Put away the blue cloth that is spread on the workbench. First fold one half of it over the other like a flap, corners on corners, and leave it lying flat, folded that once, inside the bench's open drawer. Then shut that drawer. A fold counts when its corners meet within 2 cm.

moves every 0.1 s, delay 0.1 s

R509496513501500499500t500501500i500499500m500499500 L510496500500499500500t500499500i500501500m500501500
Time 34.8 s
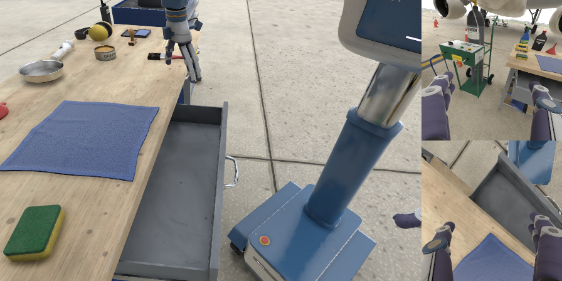C540 R478578439506600505565500424126t500425646i512574647m488574647e523506505 L568562277407531478475495597126t500575646i512426647m488426647e687491290

R503483510503493504500t500512500i500488500m500488500 L506499501495502497500t500488500i500512500m500512500
R499473504508482511500 L497496507487510494500
R495474499507475515500t500511499i500489499m500489499 L488494512482517493500t500489500i500511500m500511500
R497489490501473513500t500507499i500490499m500490499 L483496514481519494500t500493499i500510499m500510499
R497497486497472512500t500506500i500489500m500489500 L478498516481520495500t500494500i500511500m500511500
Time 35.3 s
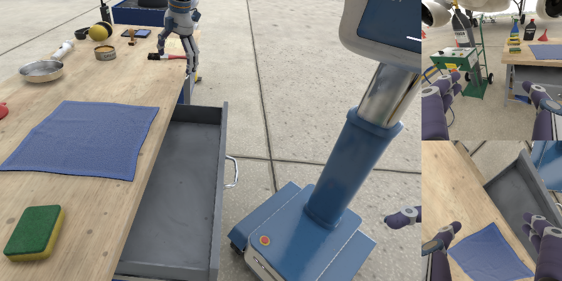C540 R473569435485598512581519445105t500438646i512560647m488560647e522486499 L562561280407534488493516599106t500562646i512439647m488439647e675480289

R495497487496474511500t500506500i500488500m500488500 L474499515484520496500t500494500i500511500m500511500
R493494487497474512500t500506500i500488500m500488500 L470501515486520496500t500494500i500512500m500512500
R493491489499475513500t500507500i500488500m500488500 L468502515488518497500t500493500i500512500m500512500
R494489490502475513500t500508500i500488500m500488500 L467503515489518497500t500492500i500512500m500512500
R494488492504474513500t500509500i500495500m500495500 L467504516491517497500t500492500i500510500m500510500
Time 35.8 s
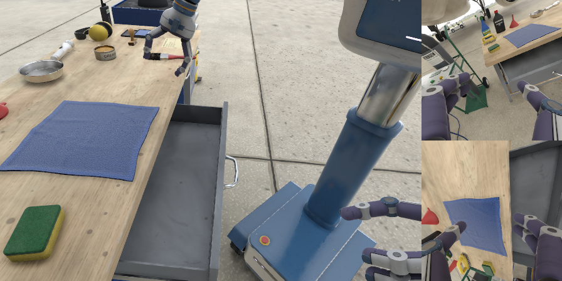C540 R467567421460592495591539489079t500447646i512543647m488543647e522482497 L545562289409540512530541586080t500553646i512456647m488456647e639466295

R493489493507473514500t500509500i500495500m500495500 L468503516492515498500t500491500i500505500m500505500
R493489493510472515500t500509500i500497500m500497500 L469502516493514498500t500491500i500504500m500504500
R493489492513472515500t500509500 L472502515494513498500t500491500i500502500m500502500
R492490491515471515500t500503500i500494500m500494500 L473503514494513498500t500498500i500505500m500505500
R491492490517472515500t500516497i500485497m500485497 L474503513494512498500t500485498i500514498m500514498
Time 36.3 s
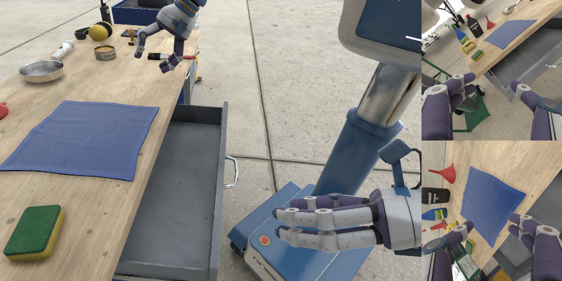C540 R461561412442580485569558544059t500460646i512537647m488537647e521473491 L527564298418547532555549568059t500540646i512464647m488464647e613465307

R490493490518472515500t500507499i500495499m500495499 L475503514493512498500t500493499i500505499m500505499
R489494489519472514500t500501500i500504500m500504500 L476502514492512498500t500498500i500496500m500496500
R488494489519474513500t500494501 L477502514492512498500i500492501m500492501
R488494488520475514500i500506501m500506501 L477501515492511499500
R488495486521475514500 L477502515492511499500
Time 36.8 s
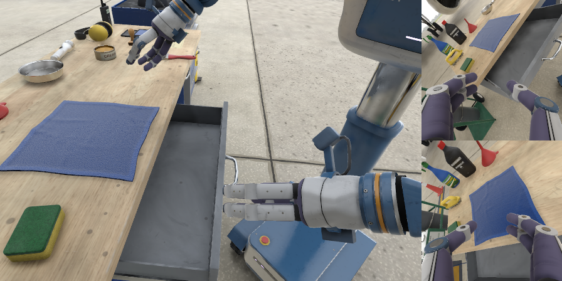C540 R454558402432570478518545587052t500465645i512534646m488534646e520461474 L512567305429556543571554546052t500535646i512466646m488466646e599470316

R487496483521474515500 L477502515492511499500
R487497481521475514500 L478503516491510499500
R487497481521477514500 L478503516490509500500
R488497481519478513500 L478503516491509500500
R488498481516480512500 L479502516491508501500
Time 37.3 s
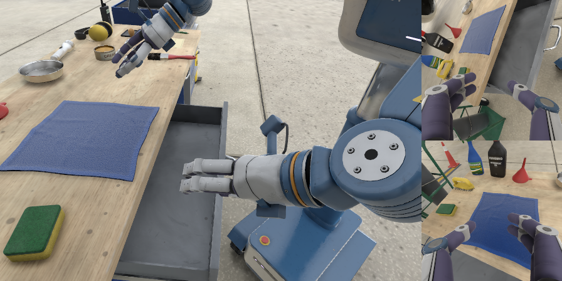C540 R446557389426561472467504594055t500463645i512535646m488535646e519456453 L499569312439566545579558521054t500536646i512465647m488465647e590476324

R488498482515481511500 L479503516490507501500
R487498482514482510500 L478504516490506502500
R487499483513483510500 L479506517492504502500
R487499483514483510500 L481507518493503502500
R487499483515483509500 L483508517493501503500
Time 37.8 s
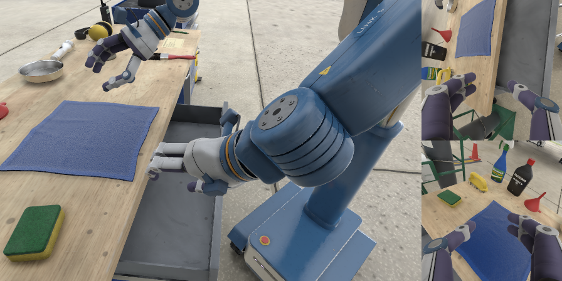C540 R439557377426556462439470573055t500463645i512535646m488535646e518458440 L486573319443572540579561502054t500536646i512465647m488465647e583484331

R487499482515483510500 L486509517494500503500
R487499483515483511500 L489508517496500503500
R488500484516483511500 L494504513498500503500
R489501484516483511500
R491501485515485510500 L506499506500500501500
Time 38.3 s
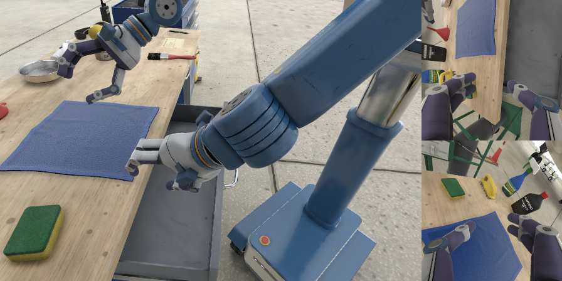C540 R431558366429555455430439537055t500463645i512535646m488535646e517462431 L476578324440573533577564497054t500536646i512465647m488465647e579492336

R493500488513487509500
R496500493509491506500
R500499499
hold
hold
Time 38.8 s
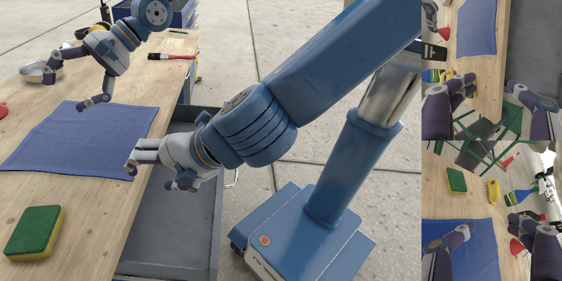C540 R428559361431555453433428514055t500463645i512535646m488535646e516465426 L476578324440573533576564497054t500536646i512465647m488465647e579492337

R502498502500500501500
hold
hold
L509499507
hold
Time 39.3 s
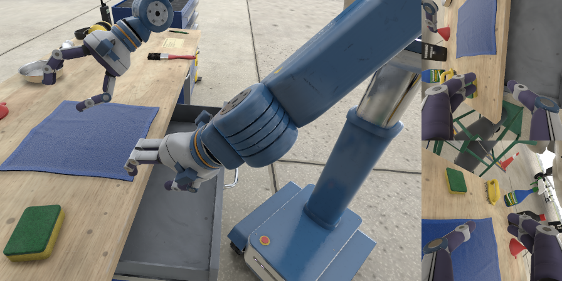C540 R428559361431555453433427514055t500463645i512535646m488535646e516465425 L476578324440573533576564497054t500536646i512465647m488465647e579492337

hold
L508499506
hold
R501499502
R501503502e495522485 L507503506e499533490
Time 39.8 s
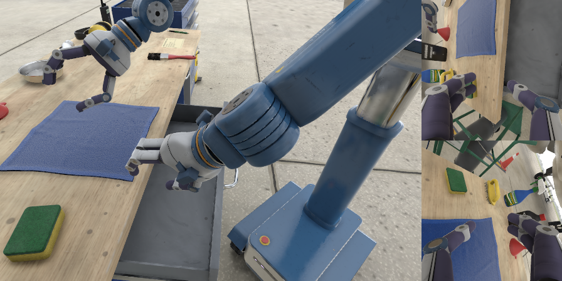C540 R428559361431555453433427514055t500463645i512535646m488535646e516465425 L477578324440573533577564497054t500536646i512465647m488465647e579491337

R502509502e496528485 L507510506e499540490
R502516502e496535485 L506516506e499546490
R501521502e495539484 L505520505e499550490
R501525502e494541483 L505523505e499553489
R501522502e495539484 L505520505e499550490
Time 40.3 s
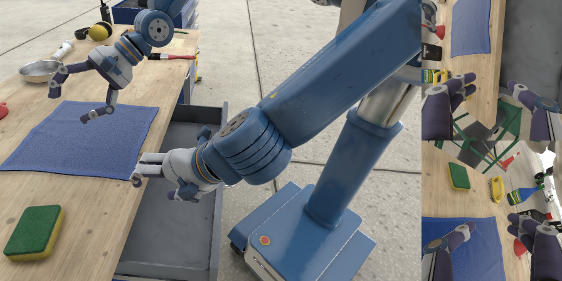C540 R428568361431555453433427514055t500463645i512535646m488535646e516473425 L477587324440573533577564497054t500536646i512465647m488465647e579499336

R501518502e496537485 L506517505e500548491
R502516502e496536486 L506515506e500546491
R502517502e496536486 L506516506e500547491
R502517502e496536486 L506516505e500547491
R501519502e496537486 L506518505e500547491
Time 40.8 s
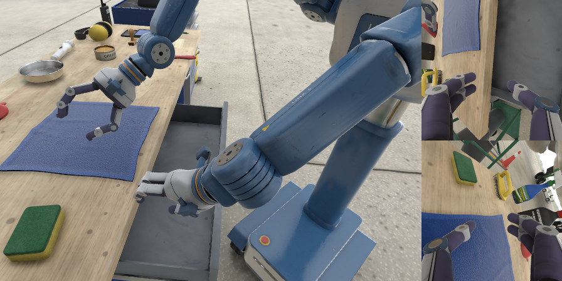C540 R428579361431555453433427514055t500463645i512535646m488535646e515484425 L477598324440573533577564497054t500536646i512465647m488465647e579511336

R501517502e496536486 L505516505e500545492
R502516502e496535486 L505515505e500545492
R502517502e496535486 L506515505e500545492
R502515502e497534487 L506513505e500543492
R501508502e498528488 L506507505e500537493
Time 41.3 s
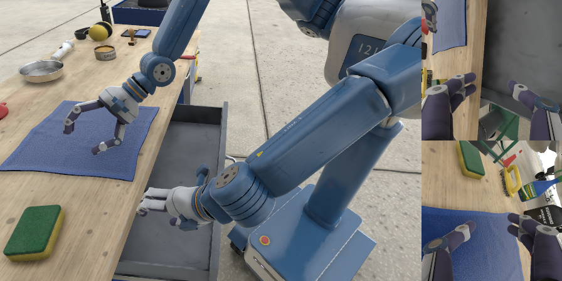C540 R428590361431555453433427514055t500463645i512535646m488535646e515495425 L477609324440573533577564497054t500536646i512465647m488465647e579522336

hold
hold
hold
hold
hold
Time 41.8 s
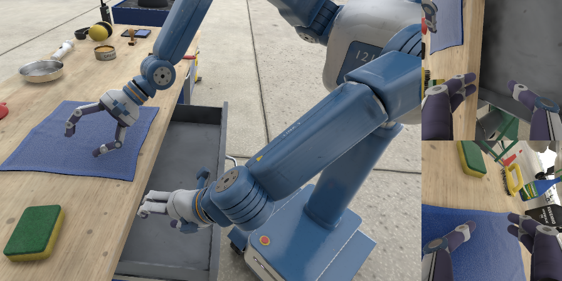C540 R428591361431555453433427514055t500463645i512535646m488535646e516498425 L477610324440573533577564497054t500536646i512465647m488465647e579524336

R502506502500500499500 L504512504500500501500
R503512502 L504525504
R502511500499500499500 L505527504500500501500
R501507498499500500500 L507519504
R503509498 L512510504
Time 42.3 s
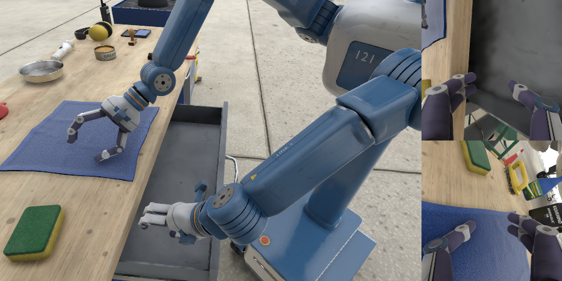C540 R428596360431555453432428514055t500463645i512535646m488535646e515501424 L476621324440573532577564497054t500536646i512465647m488465647e578533335

R506511497500499501500 L519502504
R508508492 L528499504
R511503486 L535499502501501500500
R514501477 L541500501
R518501470t500494501 L550502499t500502500
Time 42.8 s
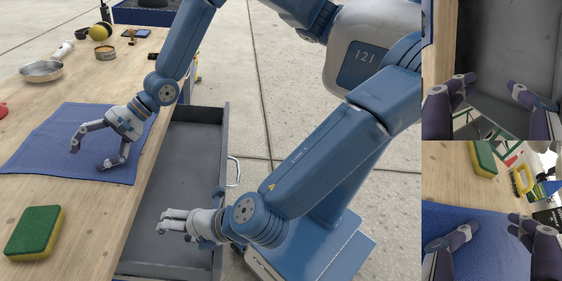C540 R431599355431555452433428514050t500468644i512535646m488535646e515503418 L487623323440573532576564497053t500534646i512465647m488465647e579527334

R521500467t500493502 L552501499t500503500
R520500469t500491502 L550501499
R515501476t500491502 L544501500t500503500
R510500484t500491501 L537501500
R506492492t500490501 L527500501t500502499
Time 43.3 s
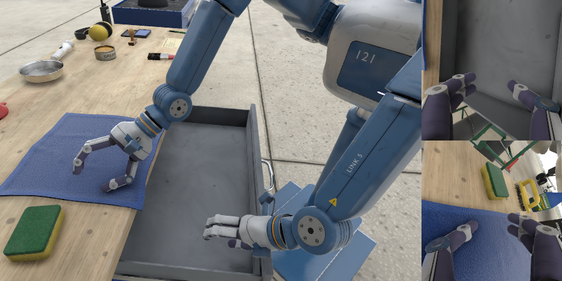C540 R439599340431555452433427514052t500467645i512535646m488535646e523504405 L511624321440573532577564497055t500537646i512465647m488465647e584512332

R503483498499500500500 L518498501
R502477501499499502500 L505487502500500501500
R503477504499497503500t500501500 L494474503500500502500
R506484511502494506500t500505499 L484465504501500503500t500500501
R510492519505490508500 L477463506502501504500t500499501
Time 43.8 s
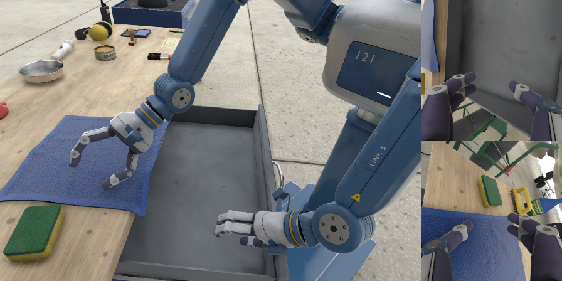C540 R441590338431552449434425512060t500458646i512535646m488535646e526499405 L514617320439572532575566497056t500538645i512465647m488465647e587506332

R515499529505488508500t500504499 L473470508503501505500
R520501537505489508500t500502500 L471479510504500505500t500499500
R525502544502492506500 L468484513505500506500
R529503549498494503500 L466486515506500507500
R530503551495499501500 L465488517507499508500
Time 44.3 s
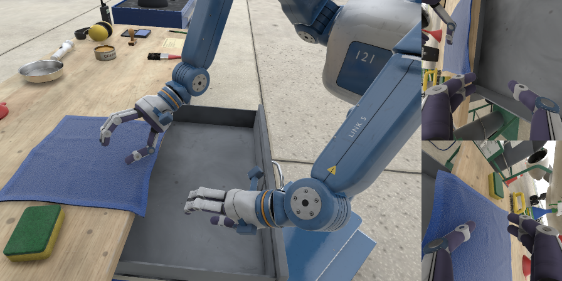C540 R451590357435547441445417496055t500463645i512535646m488535646e522492421 L497604324433564538569572501055t500537646i512465647m488465647e586505337

R530503552493504499500 L464489517508499509500
R529504550493507498500 L465490517509499509500
R525504548493509498500 L468492516509498509500
R519505544494510498500 L473495514509498509500
R514507540495509498500 L478498513509498508500
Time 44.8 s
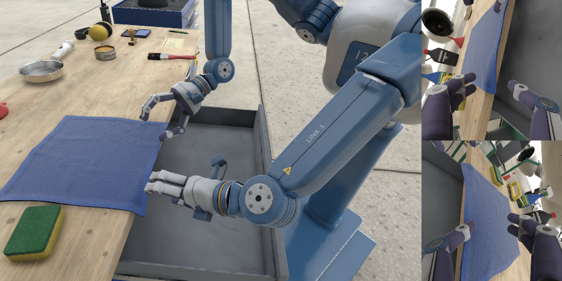C540 R467592381430540441444418511055t500463646i512535646m488535646e513496456 L477599332423547544558580515055t500537646i512465647m488465647e581516338

R509510534497507498500 L484502510509497507500
R506514530499506498500 L489506508508497506500
R505518527501505497500 L494509507506497503500
R504519524503503496500 L498510507505497502500
R502512517 L501506506
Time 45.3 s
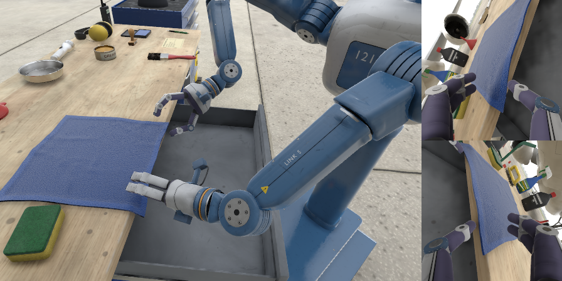C540 R471600395425542448442421520055t500463646i512535646m488535646e512514481 L467602335418534546549582529055t500537646i512465647m488465647e578530336

R501502511
hold
hold
L506497505
hold
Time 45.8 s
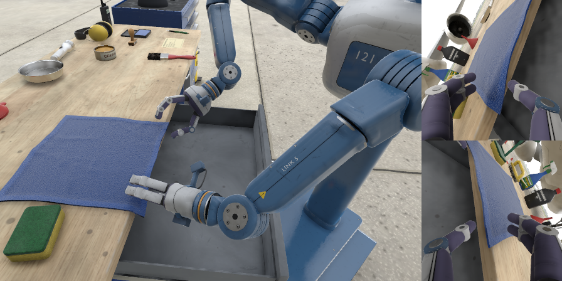C540 R471603397426544449441422519055t500463646i512535646m488535646e512518484 L467603335417532545548582530055t500537646i512465647m488465647e578534336

R501496508
R501495509
hold
hold
hold
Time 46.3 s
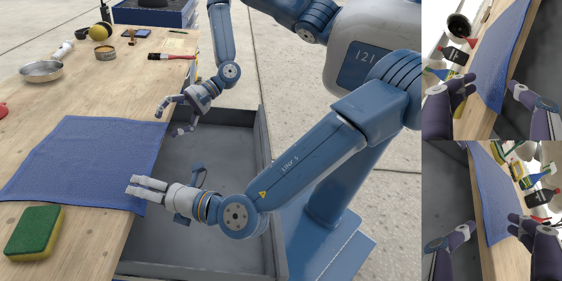C540 R471602397426544449441422520055t500463646i512535646m488535646e513519486 L467603335417532545548582530055t500537646i512465647m488465647e578534336

R500502508t500504500i500497500m500497500 L507503503t500496500i500504500m500504500
R499507507t500505500i500495500m500495500 L508509503t500495500i500505500m500505500
R498509506t500505500 L507511502t500495500i500505500m500505500
R498509505t500505500i500495500m500495500 L506509502t500495500i500505500m500505500
R498507506t500505500i500495500m500495500 L505505503t500495500i500505500m500505500
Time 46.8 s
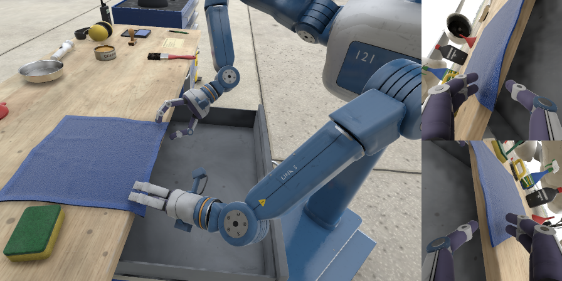C540 R470607397426544449441422520046t500468646i512531647m488531647e510517480 L467608334417532545548582530046t500532646i512469647m488469647e578537335

R499503506t500505500i500495500m500495500 L504500504t500495500i500505500m500505500
R499500506t500505500i500495500m500495500 L504497504t500495500i500505500m500505500
R499498507t500505500i500495500m500495500 L504495504t500495500i500505500m500505500
R499497507t500505500i500495500m500495500 L504495505t500495500i500505500m500505500
R498496507t500505500i500495500m500495500 L505495505t500495500i500505500m500506500
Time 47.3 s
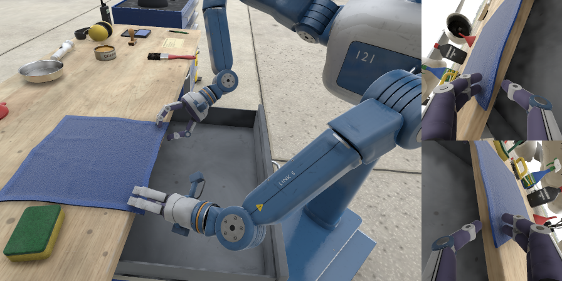C540 R469608398426544449441422520032t500475646i512524647m488525647e509516475 L466609333417532545548582530032t500525646i512476647m488475647e578541334

R499495506t500505500i500495500m500495500 L505494505t500495500i500505500m500506500
R500495506t500505500i500495500m500495500 L505494505t500495500i500505500m500506500
R501495507t500505500i500495500m500495500 L506494505t500495500i500505500m500506500
R502495507t500505500i500495500m500495500 L506494505501501500500t500495500i500505500m500506500
R503495507t500505500i500495500m500495500 L506494505t500495500i500505500m500507499
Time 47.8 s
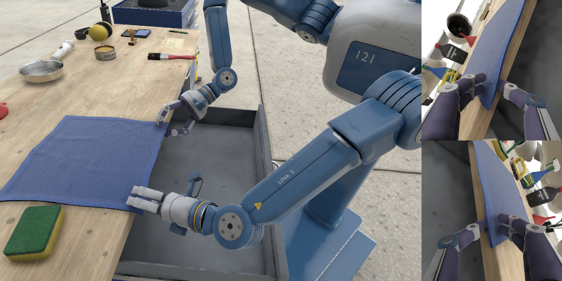C540 R468607398426544449441422520018t500483646i512517647m488518647e510517479 L465608333417532545548582530018t500518646i512483647m488481647e578541334

R503496507t500505500i500495500m500495500 L507494504t500495500i500505500m500507499
Rt500505500i500495500m500495500 L507494504t500495500i500505500m500507499
R502497507t500505500i500495500m500495500 Lt500495500i500505500
Rt500505500i500495500m500494500 Lt500495500i500505500m500506500
R501497506t500505500i500495500m500493499 L508496506t500495500i500506500m500506500
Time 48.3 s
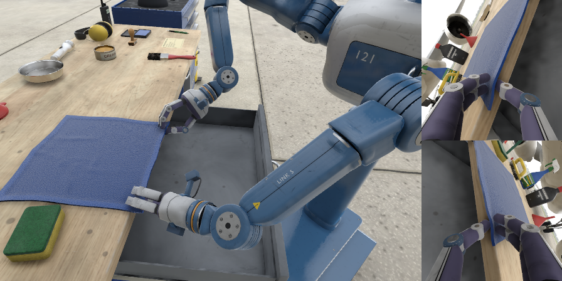C540 R469606398426544449441422520004t500490646i512510647m488513647e511518481 L464607333417532546548582530005t500510646i512490647m488486647e579542334

Rt500505500i500495500m500493499 Lt500495500i500506500m500507499
Rt500506500i500495500m500492499 Lt500494500i500506500m500508499
Rt500506499i500494499m500497498 Lt500493499i500507499m500504498
Rt500503499i500493499m500497498 Lt500494497i500506497m500507497
Rt500506497i500495498m500493497 Lt500489495i500510496m500511496
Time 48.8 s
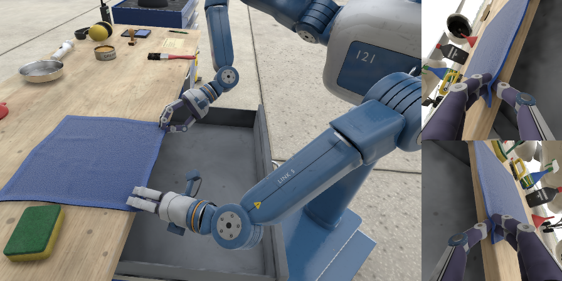C540 R469606398426544449441422520000t500493647i512508648m488512648e511517481 L464607332417532546548582530000t500507647i512492649m488488648e579542334

Rt500510495i500492496m500489496 Lt500486493i500514494m500515495
Rt500514493i500490495m500486495 Lt500485493
Rt500514493i500489495m500486495
hold
R501498507 L508498506
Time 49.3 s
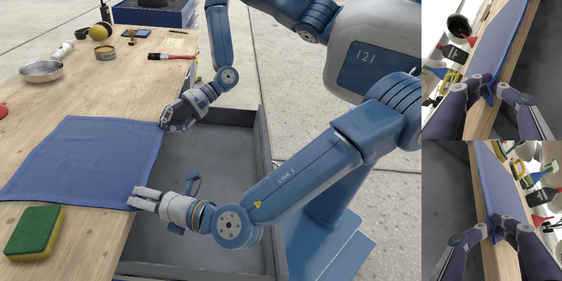C540 R469606398426543449441422519000t500494646i512507648m488511648e511517481 L464606332417532546548582530000t500507647i512493648m488490648e579542334

R501494507e494483474 L508494506e503521497
R501487507e493475472 L508487507e503515497
R501479507e493467471 L508478507e503507497
R501473507e494464475 L508471507e503501497
R501468507e497464482 L509466506t500489495i500511495m500508496e502496497
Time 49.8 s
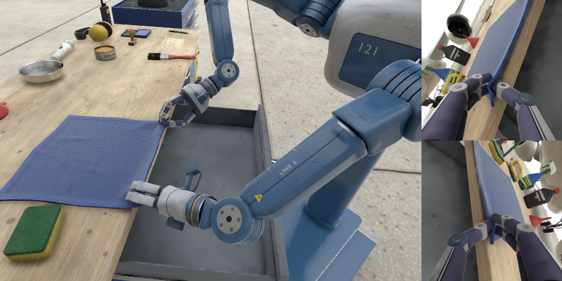C540 R469600398426544449441422519000t500494646i512507648m488508647e511513481 L464601332417532546548582530000t500506647i512493648m488492648e578537334

R501472508e496466480 L509471507t500492496i500509496m500506497e503500496
R501477509e493465473 L508477507e503506496
R501478508e492463470 L508480506e503508495
R501477507e492463470 L509479505i500509497e503507495
R501476508e493464472 L510479506501501499500e503507495
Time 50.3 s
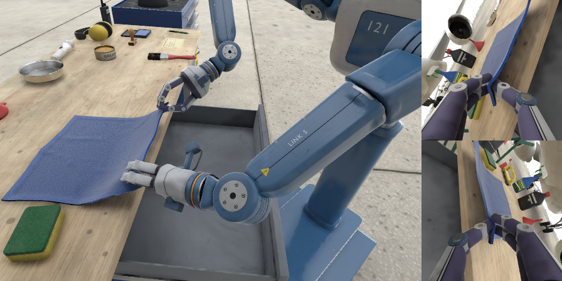C540 R469587398426544449441422520000t500494646i512507648m488508647e512502484 L464588333417532545548582530000t500507646i512493648m488492647e578523334

R501476509e492463471 L510478507e503507495
R501480509e490461463 L510481507e504510495
R501487509e488465459 L511490507e504518495
R501493507e491476463
hold
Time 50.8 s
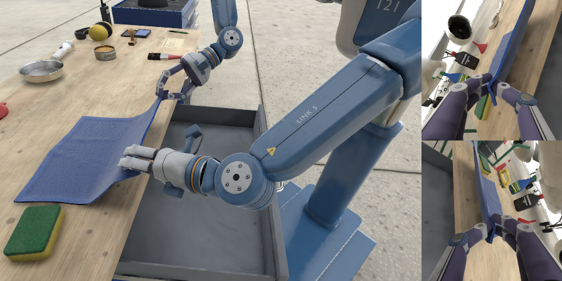C540 R469578398426544449441422520000t500494646i512507648m488508647e511491482 L464579333417532546549582530000t500507646i512493648m488492647e578514334

hold
hold
hold
hold
L510498507
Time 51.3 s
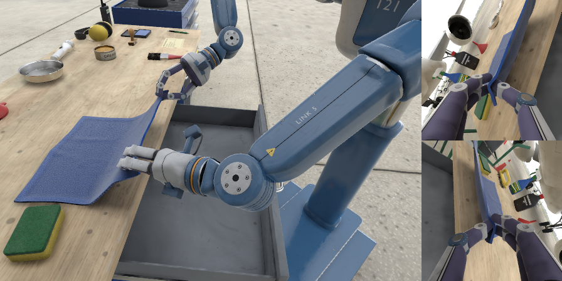C540 R469579398426544449441422520000t500494646i512507648m488508647e511490482 L464579333417532546549582530000t500507646i512493648m488492647e578514334

hold
hold
hold
hold
hold
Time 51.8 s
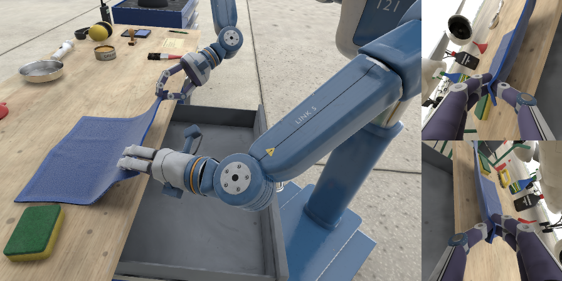C540 R469579398426544449441422520000t500494646i512507648m488508647e511491482 L464579333417532546549582530000t500507646i512493648m488492647e578514334

R521497503497494505500 L529498504499509498500
R540496500494488510500 L547496502498517497500
R548496501492486512500 L556495501498519496500
R548495503490485512500 L558497503498519494500t500490496i500510496m500507497
R543494505490486510500 L553498503498515494500t500489495m500508497
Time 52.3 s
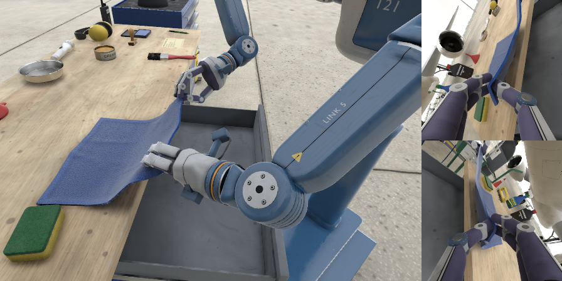C540 R485578395430527434450416518000t500494646i512507648m488508647e510498484 L479575331429536561555582515000t500507647i512493648m488492647e581506329

R537495506491487509500 L546500503498511494500t500488494i500511495
R532496506492488506500 L539501504498508495500t500486494i500512495m500509496
R528498504493490502500 L533503503498505495500t500485493i500513494m500510496
R521503504496492498500 L526507503497502495500
R516510503499493495500 L519511502496499496500t500487494i500512495m500508496
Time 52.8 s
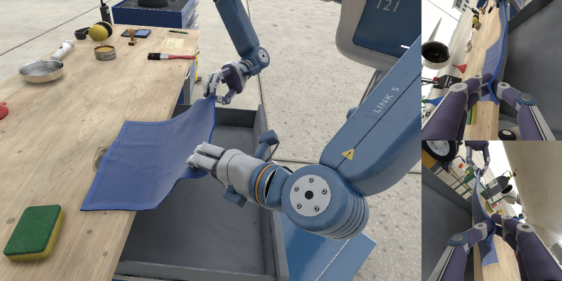C540 R503577395443509418455414522000t500494646i512507648m488508647e509507484 L498576330442545568562578501000t500507647i512493648m488493647e585493326

R512518503502494492500 L514518503495496496500t500488495i500511496m500508497
R510522503504494489500 L512523503495494495500t500491497i500508497m500505498
R509521503504496488500 L511521503495494496500
R511518503502497488500 L512517503495495496500
R512510503499498489500 L513509503496496497500
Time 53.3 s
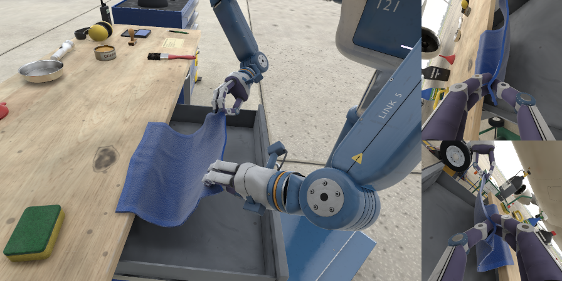C540 R510588394454521414438422514000t500494646i512507648m488508647e506509478 L504588330441556558569573500000t500507647i512493648m488492647e585490327

R511504502497499490500 L513504502497497498500
R512501502496500490500 L513501502497498498500
R512501503496500490500 L513500502498499498500
R511502502496500490500 L513501502499499498500
R511502502495500490500 L512502502499499498500
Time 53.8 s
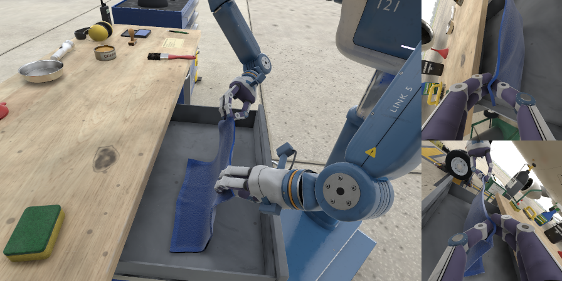C540 R516591393459524412425437518000t500494646i512506648m488508647e504510471 L511590329441561552572570500000t500507647i512493648m488492647e585486329

R512505502497499490500 L512504502498499498500
R512508502499498490500 L512507502498498497500
R511511502500498490500 L513511503499498497500
R511514502502497491500 L513514503499498496500
R511518501504496492500 L512518502498497496500
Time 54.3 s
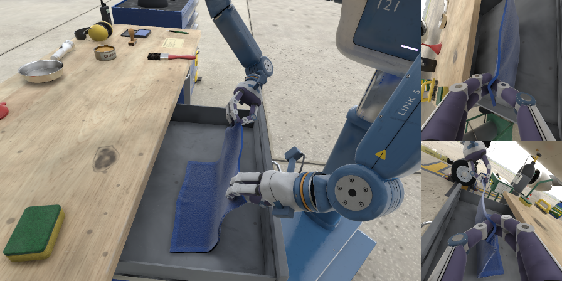C540 R521596393466528410414453518000t500495646i512506647m488508647e502513463 L516595329442566548575566500000t500507647i512493648m488492647e586485329

R511520501506496493500 L511520503498497496500
R511522501507495494500 L512522503498497495500
R509522501508494495500 L512522503498497495500t500491496
R507514502506496497500 L508513503499498497500
hold
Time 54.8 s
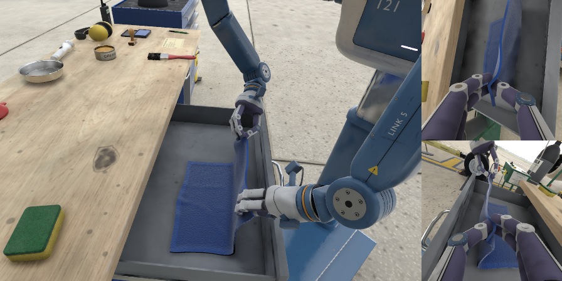C540 R527608392477541412408462506000t500494646i512506647m488508647e501515453 L522607328446573542581559503000t500507647i512493648m488492647e584490328

hold
R501499502 L502498504500500500500
hold
hold
hold
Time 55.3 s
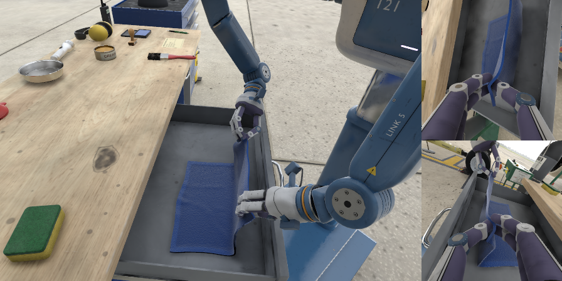C540 R527608392478542412408462505000t500494646i512506647m488508647e501515452 L522608328446573542581558503000t500507647i512493648m488492647e584490328

hold
hold
hold
hold
hold
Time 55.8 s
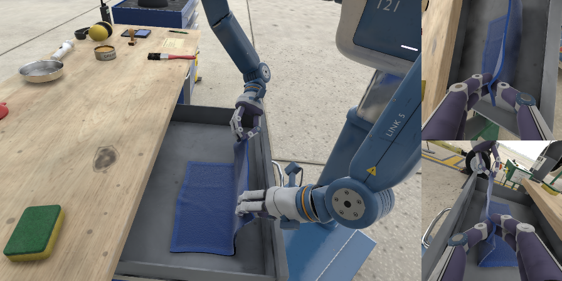C540 R527608392478542412408462505000t500494646i512506647m488508647e501515452 L522608328446573542581558503000t500507647i512493648m488492647e584490328

hold
hold
hold
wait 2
R500501502 L500500503500500500500
R491508503501501499500 L493507504499499498500
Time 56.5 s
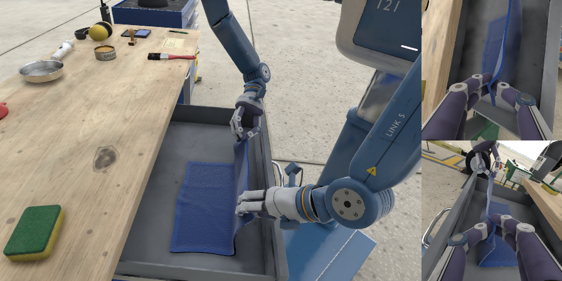C540 R527608392478542412408462505000t500494646i512506647m488508647e501515452 L522608328446573542581558503000t500507647i512493648m488492647e584490328

R481516504502502497500 L486515504499499495500
R476520504502502496500 L482519505498500493500
R477520503501502495500 L481519504497500492500
R478519503501501494500 L483518504496501492500i500509496m500506497
R479519503501501493500 L484517504495501492500
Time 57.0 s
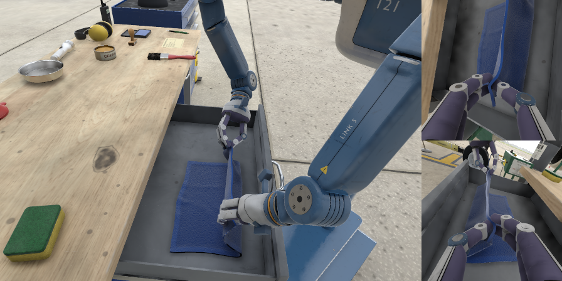C540 R516618393478546414405468507000t500494646i512506647m488508647e501516449 L512617329455581539588548501000t500507647i512493648m488492647e581499331

R479519504500501493500 L485516505495500493500i500508497
R480518504501500493500 L486516505494500495500m500506498
R480518503502500493500 L487515505494499496500
R481518503502501494500 L487515506494498498500
R483516503503501494500 L489514506494498501500
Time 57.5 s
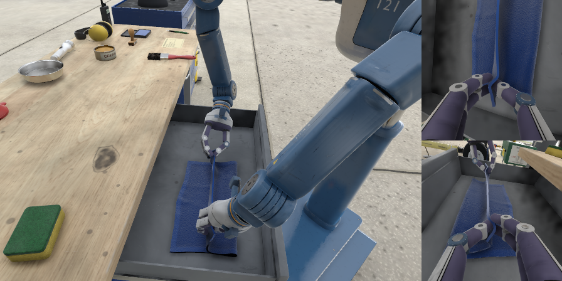C540 R504629394484549414402481507000t500494646i512506647m488508647e501520446 L502628329465589529593537496000t500507647i512493648m488492647e578514335

R483516503504501495500 L491513506494498502500
R483516503505503496500 L493512506495496504500
R485515503506503497500 L495511506496495506500i500509497
R491509502504502498500 L499505506i500508497
L504498505
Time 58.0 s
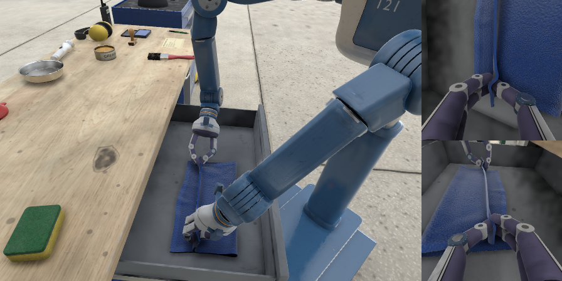C540 R494638395486557419401489509000t500495646i512506647m488508647e502523442 L494638330460590518591541499000t500507647i512493648m488492648e579528338

L507494504500500501500
hold
L508494505
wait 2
R502499502
R502500502 L508493505
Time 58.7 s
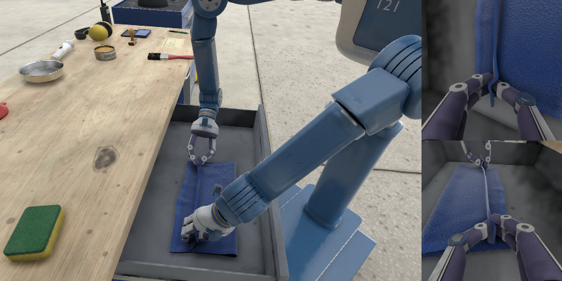C540 R494638395486557419401489510000t500495646i512506647m488508647e502523442 L494638329459590517591541499000t500507647i512493648m488492648e579530339

R502500502
hold
hold
R495498499500501501500 L504492505505493505500
R488498497500501502500t500507496i500495497m500495497 L500491505510485508500t500496497i500504498m500502498
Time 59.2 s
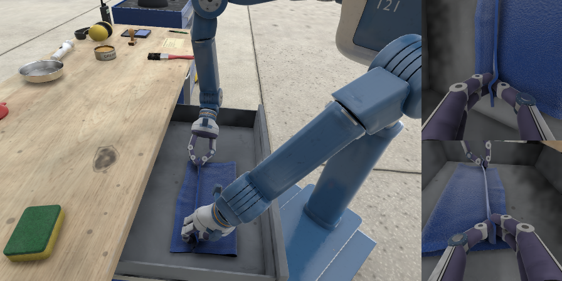C540 R494638395485557419401489510000t500495646i512506647m488508647e502524441 L494638329458589517591542500000t500507647i512493648m488492648e579530339

R486498497500501503500t500492499i500509499m500508499 L497492504512482509500t500509499i500491499m500490499
R488498498499501502500t500478500i500521500m500520500 L497493504511484510500t500521499i500479499m500480499
R490498499t500474500i500524500m500522500 L497493503507486510500t500524499i500476499m500478500
R491499501498500501500 L499495503504488509500
R492498503497500501500 L502494504507487508500t500508499i500491499m500492500
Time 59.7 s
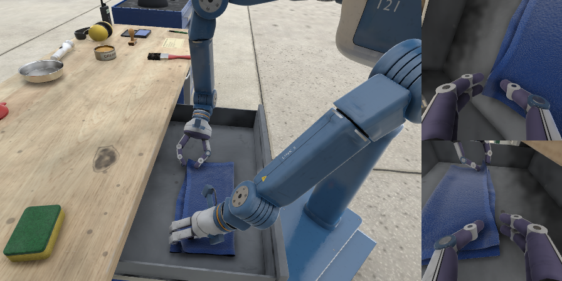C540 R487638393482556419402486512034t500474646i512525647m488525647e502524440 L487637329440578516578553534035t500527646i512475647m488474647e580531338

R494498505497499501500t500497500i500503500 L504493504511484507500i500497500
R495498506497499501500 L505493504512482507500
R495498506497500501500 L505493504512483507500
R496497507496500501500 L507492505508489506500
R497495508496499501500 L509491506503497506500
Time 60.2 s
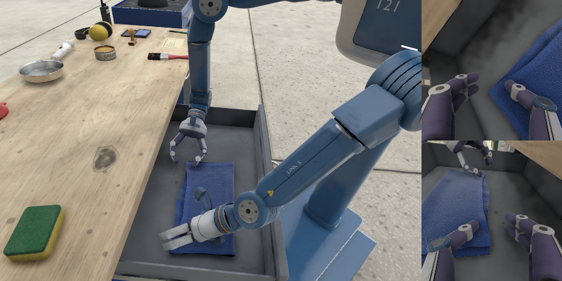C540 R483637395482550416402485512045t500468646i512530647m488530647e502526442 L482636328427568511558551563045t500531645i512469647m488469647e581535338

R499491510494498501500 L510486505497507507500
R501486512491498500500 L512482503492515507500
R505478516488498500500 L513474500492520507500
R508472519486497500500 L514467499495522508500
R510468521485496500500 L515463497498520507500
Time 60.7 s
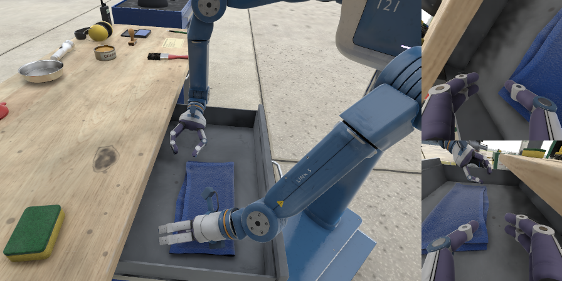C540 R483629401485535408402486511045t500468646i512530647m488530647e502528449 L482629326423560522562564545045t500531645i512469647m488469647e581532335

R511469520485497500500 L514463497499518506500
R508480513490498500500 L511475499500511504500
R504492506 L508488503
hold
hold
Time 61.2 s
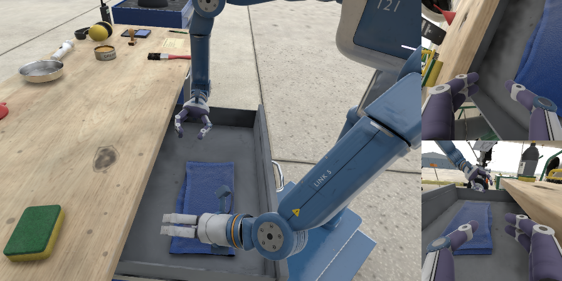C540 R487619407489519402401488509045t500468646i512530647m488531647e503527458 L485618323425555537566569531045t500531645i512469647m488469647e582525328

hold
hold
L505495506
L504495506
hold
hold
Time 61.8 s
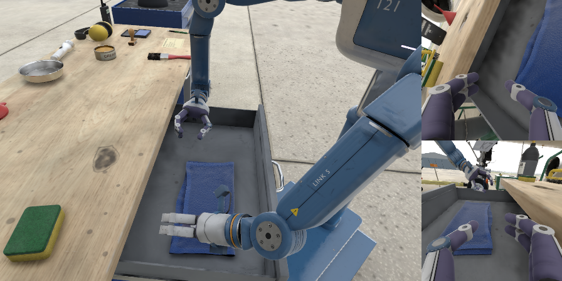C540 R487619407489519402401488509045t500468646i512530647m488531647e503527458 L485618323425555537566569531045t500531645i512469647m488469647e582525328

hold
R528491493495492499500t500505500i500494500m500495500 L510488501501503502500
R555482485490484497500 L514481497502506503500
R565478484488482496500t500505500i500494500m500495500 L517478495504507502500
R567477485488483496500t500505500i500494500m500495500 L519478495504506502500
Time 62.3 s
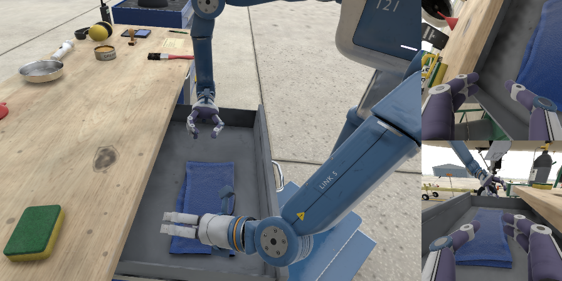C540 R501614402503509401400491496037t500472646i512526647m488527646e502527456 L486614321426553541565570529045t500531645i512469647m488469647e583523326

R565480487489486496500t500505500i500494500m500495500 L520479497504506502500
R560483488490489497500t500505500i500494500m500495500 L520481498505506501500
R555487488493492498500t500505500i500494500m500495500 L519482497505505500500
R550492489496495500500t500505500i500494500m500495500 L519483497505504500500
R549494490498496501500t500505500i500494500m500495500 L519483498505504501500
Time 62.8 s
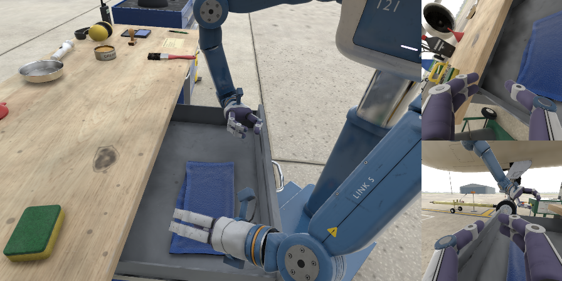C540 R534604394523492403403494477023t500479646i512518647m488520646e503531445 L493602316428547552565571527045t500531645i512469647m488469647e585516320

R546496490499497502500t500505500i500494500m500495500 L519483497505504501500
R543497490500498503500t500505500i500494500m500495500 L520484498505504500500
R540497491501498504500t500505500i500494500m500495500 L519484497505504500500
R537496491501498505500t500505500i500494500m500495500 L518484497504504501500
R534497490501498507500t500505500i500494499m500495500 L517485498504503501500
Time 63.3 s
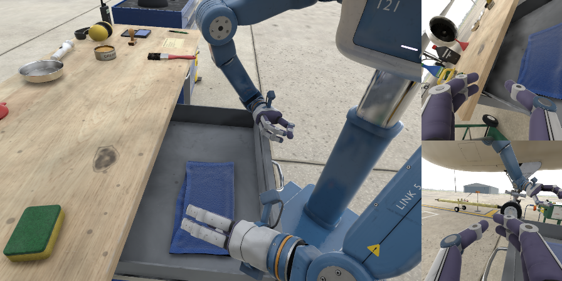C540 R557602388527493404404489474007t500487646i512509647m488513647e507537430 L499592311431541559565571527045t500531645i512469647m488469647e589510315

R529499489501499509500t500505500m500495500 L513492502503502500500
R524502488502499511500t500505500m500495500
R520509487503498514500t500505500m500495500
R517517487505498517500t500502499i500498499m500499499
R515528487509497521500t500505497i500495498m500496498
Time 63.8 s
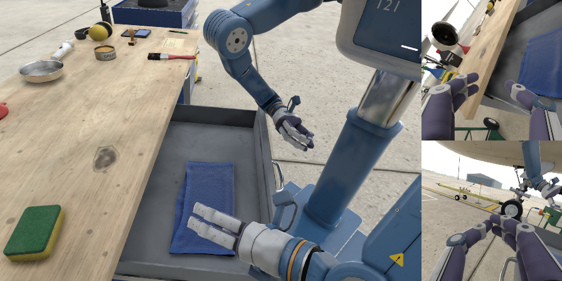C540 R571605381530503405409470470000t500494646i512505646m488506647e514540414 L501588309432539562565572527045t500531645i512469647m488469647e591508313

R514538487512496524500t500509495i500492497m500494497
R512547490515495524500t500510495i500492497m500493497
R510552493518495522500t500503499i500497499m500498500
R506550498518496519500t500501500i500499500m500500501
R503545501517498515500
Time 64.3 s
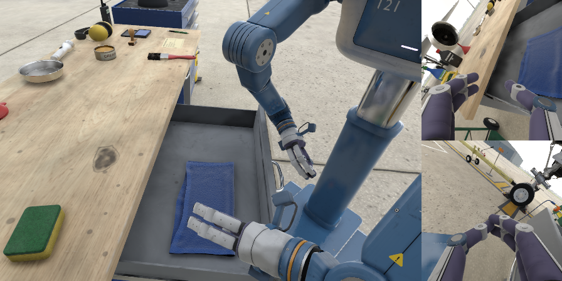C540 R577630375529540413431446452000t500495644i512503646m488504646e526542398 L501588309432539562565571527045t500531645i512469647m488469647e591508313

R501526502511500509500
R501508502m500499499
Ri500498499
hold
hold
hold
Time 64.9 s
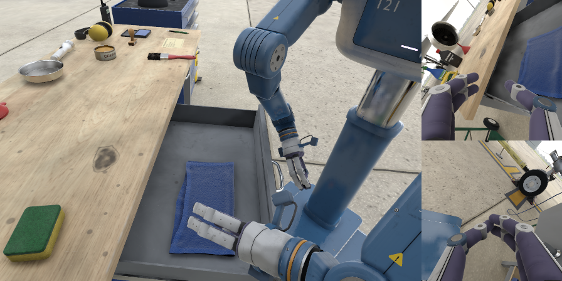C540 R576640375525554419437445445000t500495645i512503646m488505646e532543393 L501588309432539562565571527045t500531645i512469647m488469647e591508313

R502499500 L507501505
hold
hold
R501500500 L506501505
hold
hold
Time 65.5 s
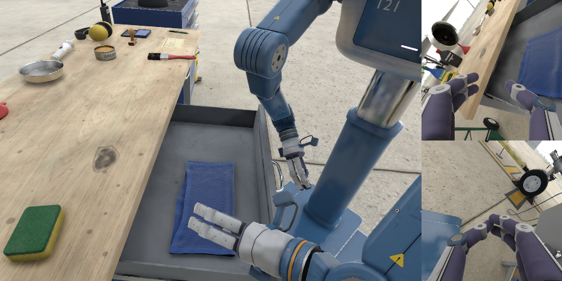C540 R577640375525554419437446445000t500495645i512503646m488505646e532543392 L502589309432539562565571527045t500531645i512469647m488469647e591508312

R487499503500502504500
R471498504501505509500
R462498505500507512500
R459498505500507513500
R452498505500507514500
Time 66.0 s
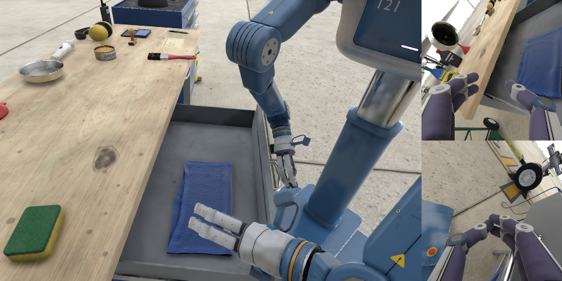C540 R564639376511557418442437449000t500495645i512503646m488504645e528541395 L502588309432539562565572527045t500531645i512469647m488469647e591508312

R449498505500507514500
R447498505500507514500
R445497505501508515500
R445498506501507514500
R445498506500507513500
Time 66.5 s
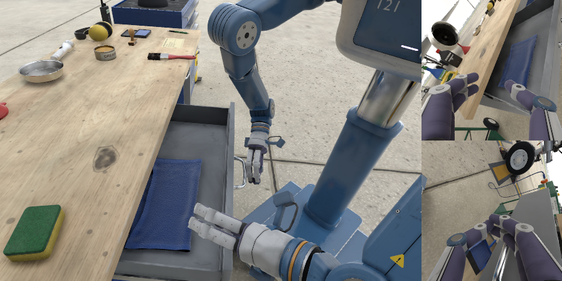C540 R535638379485558420454424454000t500495645i512503646m488503645e517534405 L502589309432539562565571527045t500531645i512469647m488469647e591508312

R444498506500507512500
R444498506501507512500
R444497505501507512500
R448498505501506510500
R450498505501505509500
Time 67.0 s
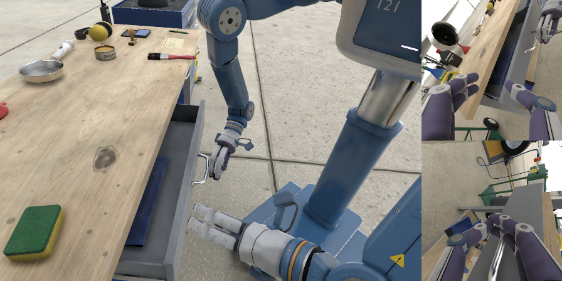C540 R505638381463553423467416458000t500495645i512503646m488503645e510530416 L502589309432539562565571527045t500531645i512469647m488469647e591508312

R452498505501504509500
R456498505501504508500
R460498505502504508500
R466498504502503508500
R470498503502502507500
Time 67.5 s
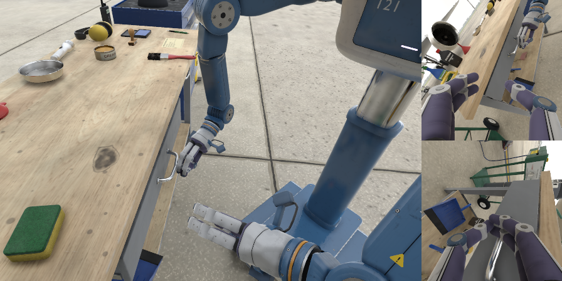C540 R480637383450548428478412457000t500495645i512503646m488503645e507528422 L502589309432539562565572527045t500531645i512469647m488469647e591508312

R476499503502501506500
R480498503501501506500
R483498503501501506500
R486498502502501505500
R494500502502501503500
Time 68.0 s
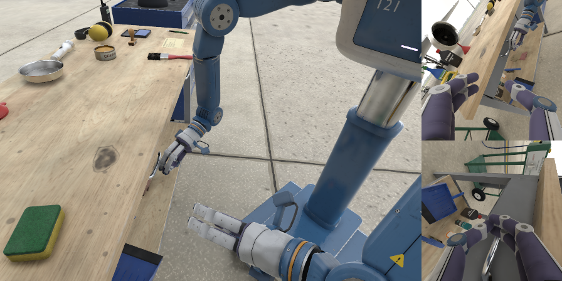C540 R468637384443544430487411455000t500495645i512503646m488504645e506530424 L502589309432539562565572527045t500531645i512469647m488469647e591508312

hold
hold
hold
R507500501499499499500t500502499
R516500500498497499500t500493501i500507501m500509502
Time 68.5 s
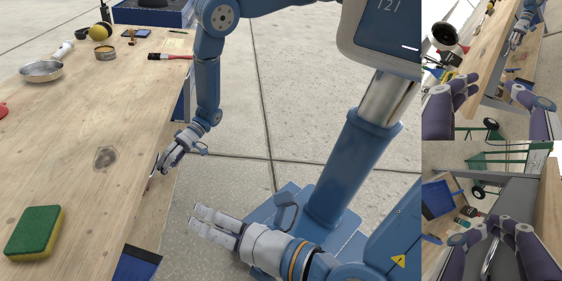C540 R467637384442543431488412454000t500495645i512503646m488504645e507530424 L502589309432539562565572527045t500531645i512469647m488469647e591508312

R524500499498496498500t500478501i500523501m500523502
R527498499498496498500t500473501i500529501m500530501
R527496500497495499500t500473500i500528500m500527500
R527495500497494499500i500518499
R527493500495494499500
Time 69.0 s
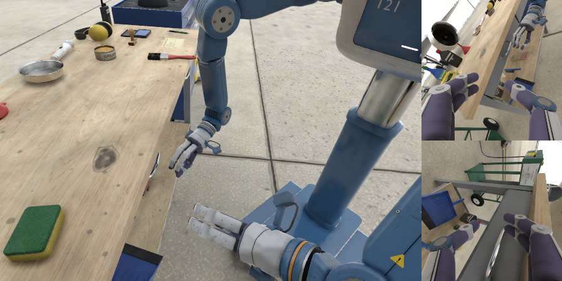C540 R480636383449542425489410457049t500467646i512532647m488533647e507531423 L502589309432539562565571527045t500531645i512469647m488469647e591508312

R528489500493493499500
R529486500492492499500m500501500
R530483499491492499500
R530481499490492498500
R529480499490492497500
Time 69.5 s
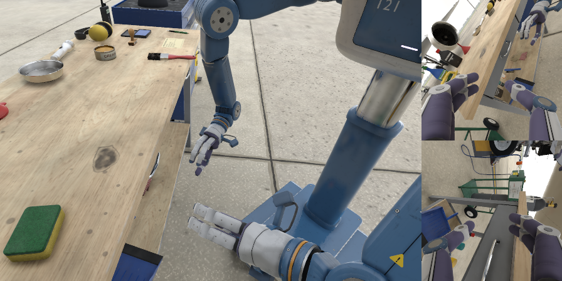C540 R495629382460532414492405469060t500461646i512538646m488538647e507531425 L502589309432539562565571527045t500531645i512469647m488469647e591508312

R517487500493495498500
R507495501
hold
hold
hold
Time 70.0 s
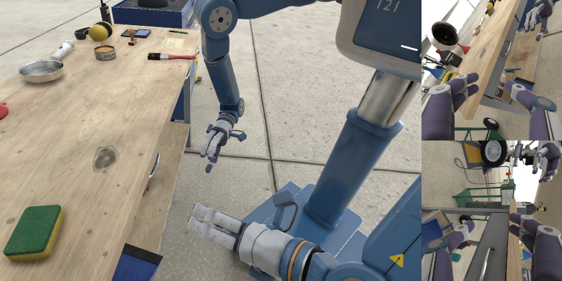C540 R501624382466525410491403476060t500461646i512538646m488538647e506531426 L502589309432539562565571527045t500531645i512469647m488469647e591508312

hold
hold
hold
hold
hold
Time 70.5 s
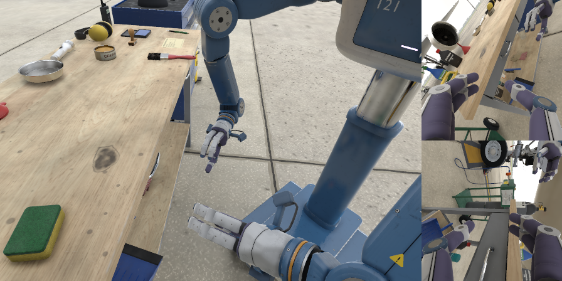C540 R501624382466525410491403476060t500461646i512538646m488538647e506531426 L502589309432539562565571527045t500531645i512469647m488469647e591508312

done
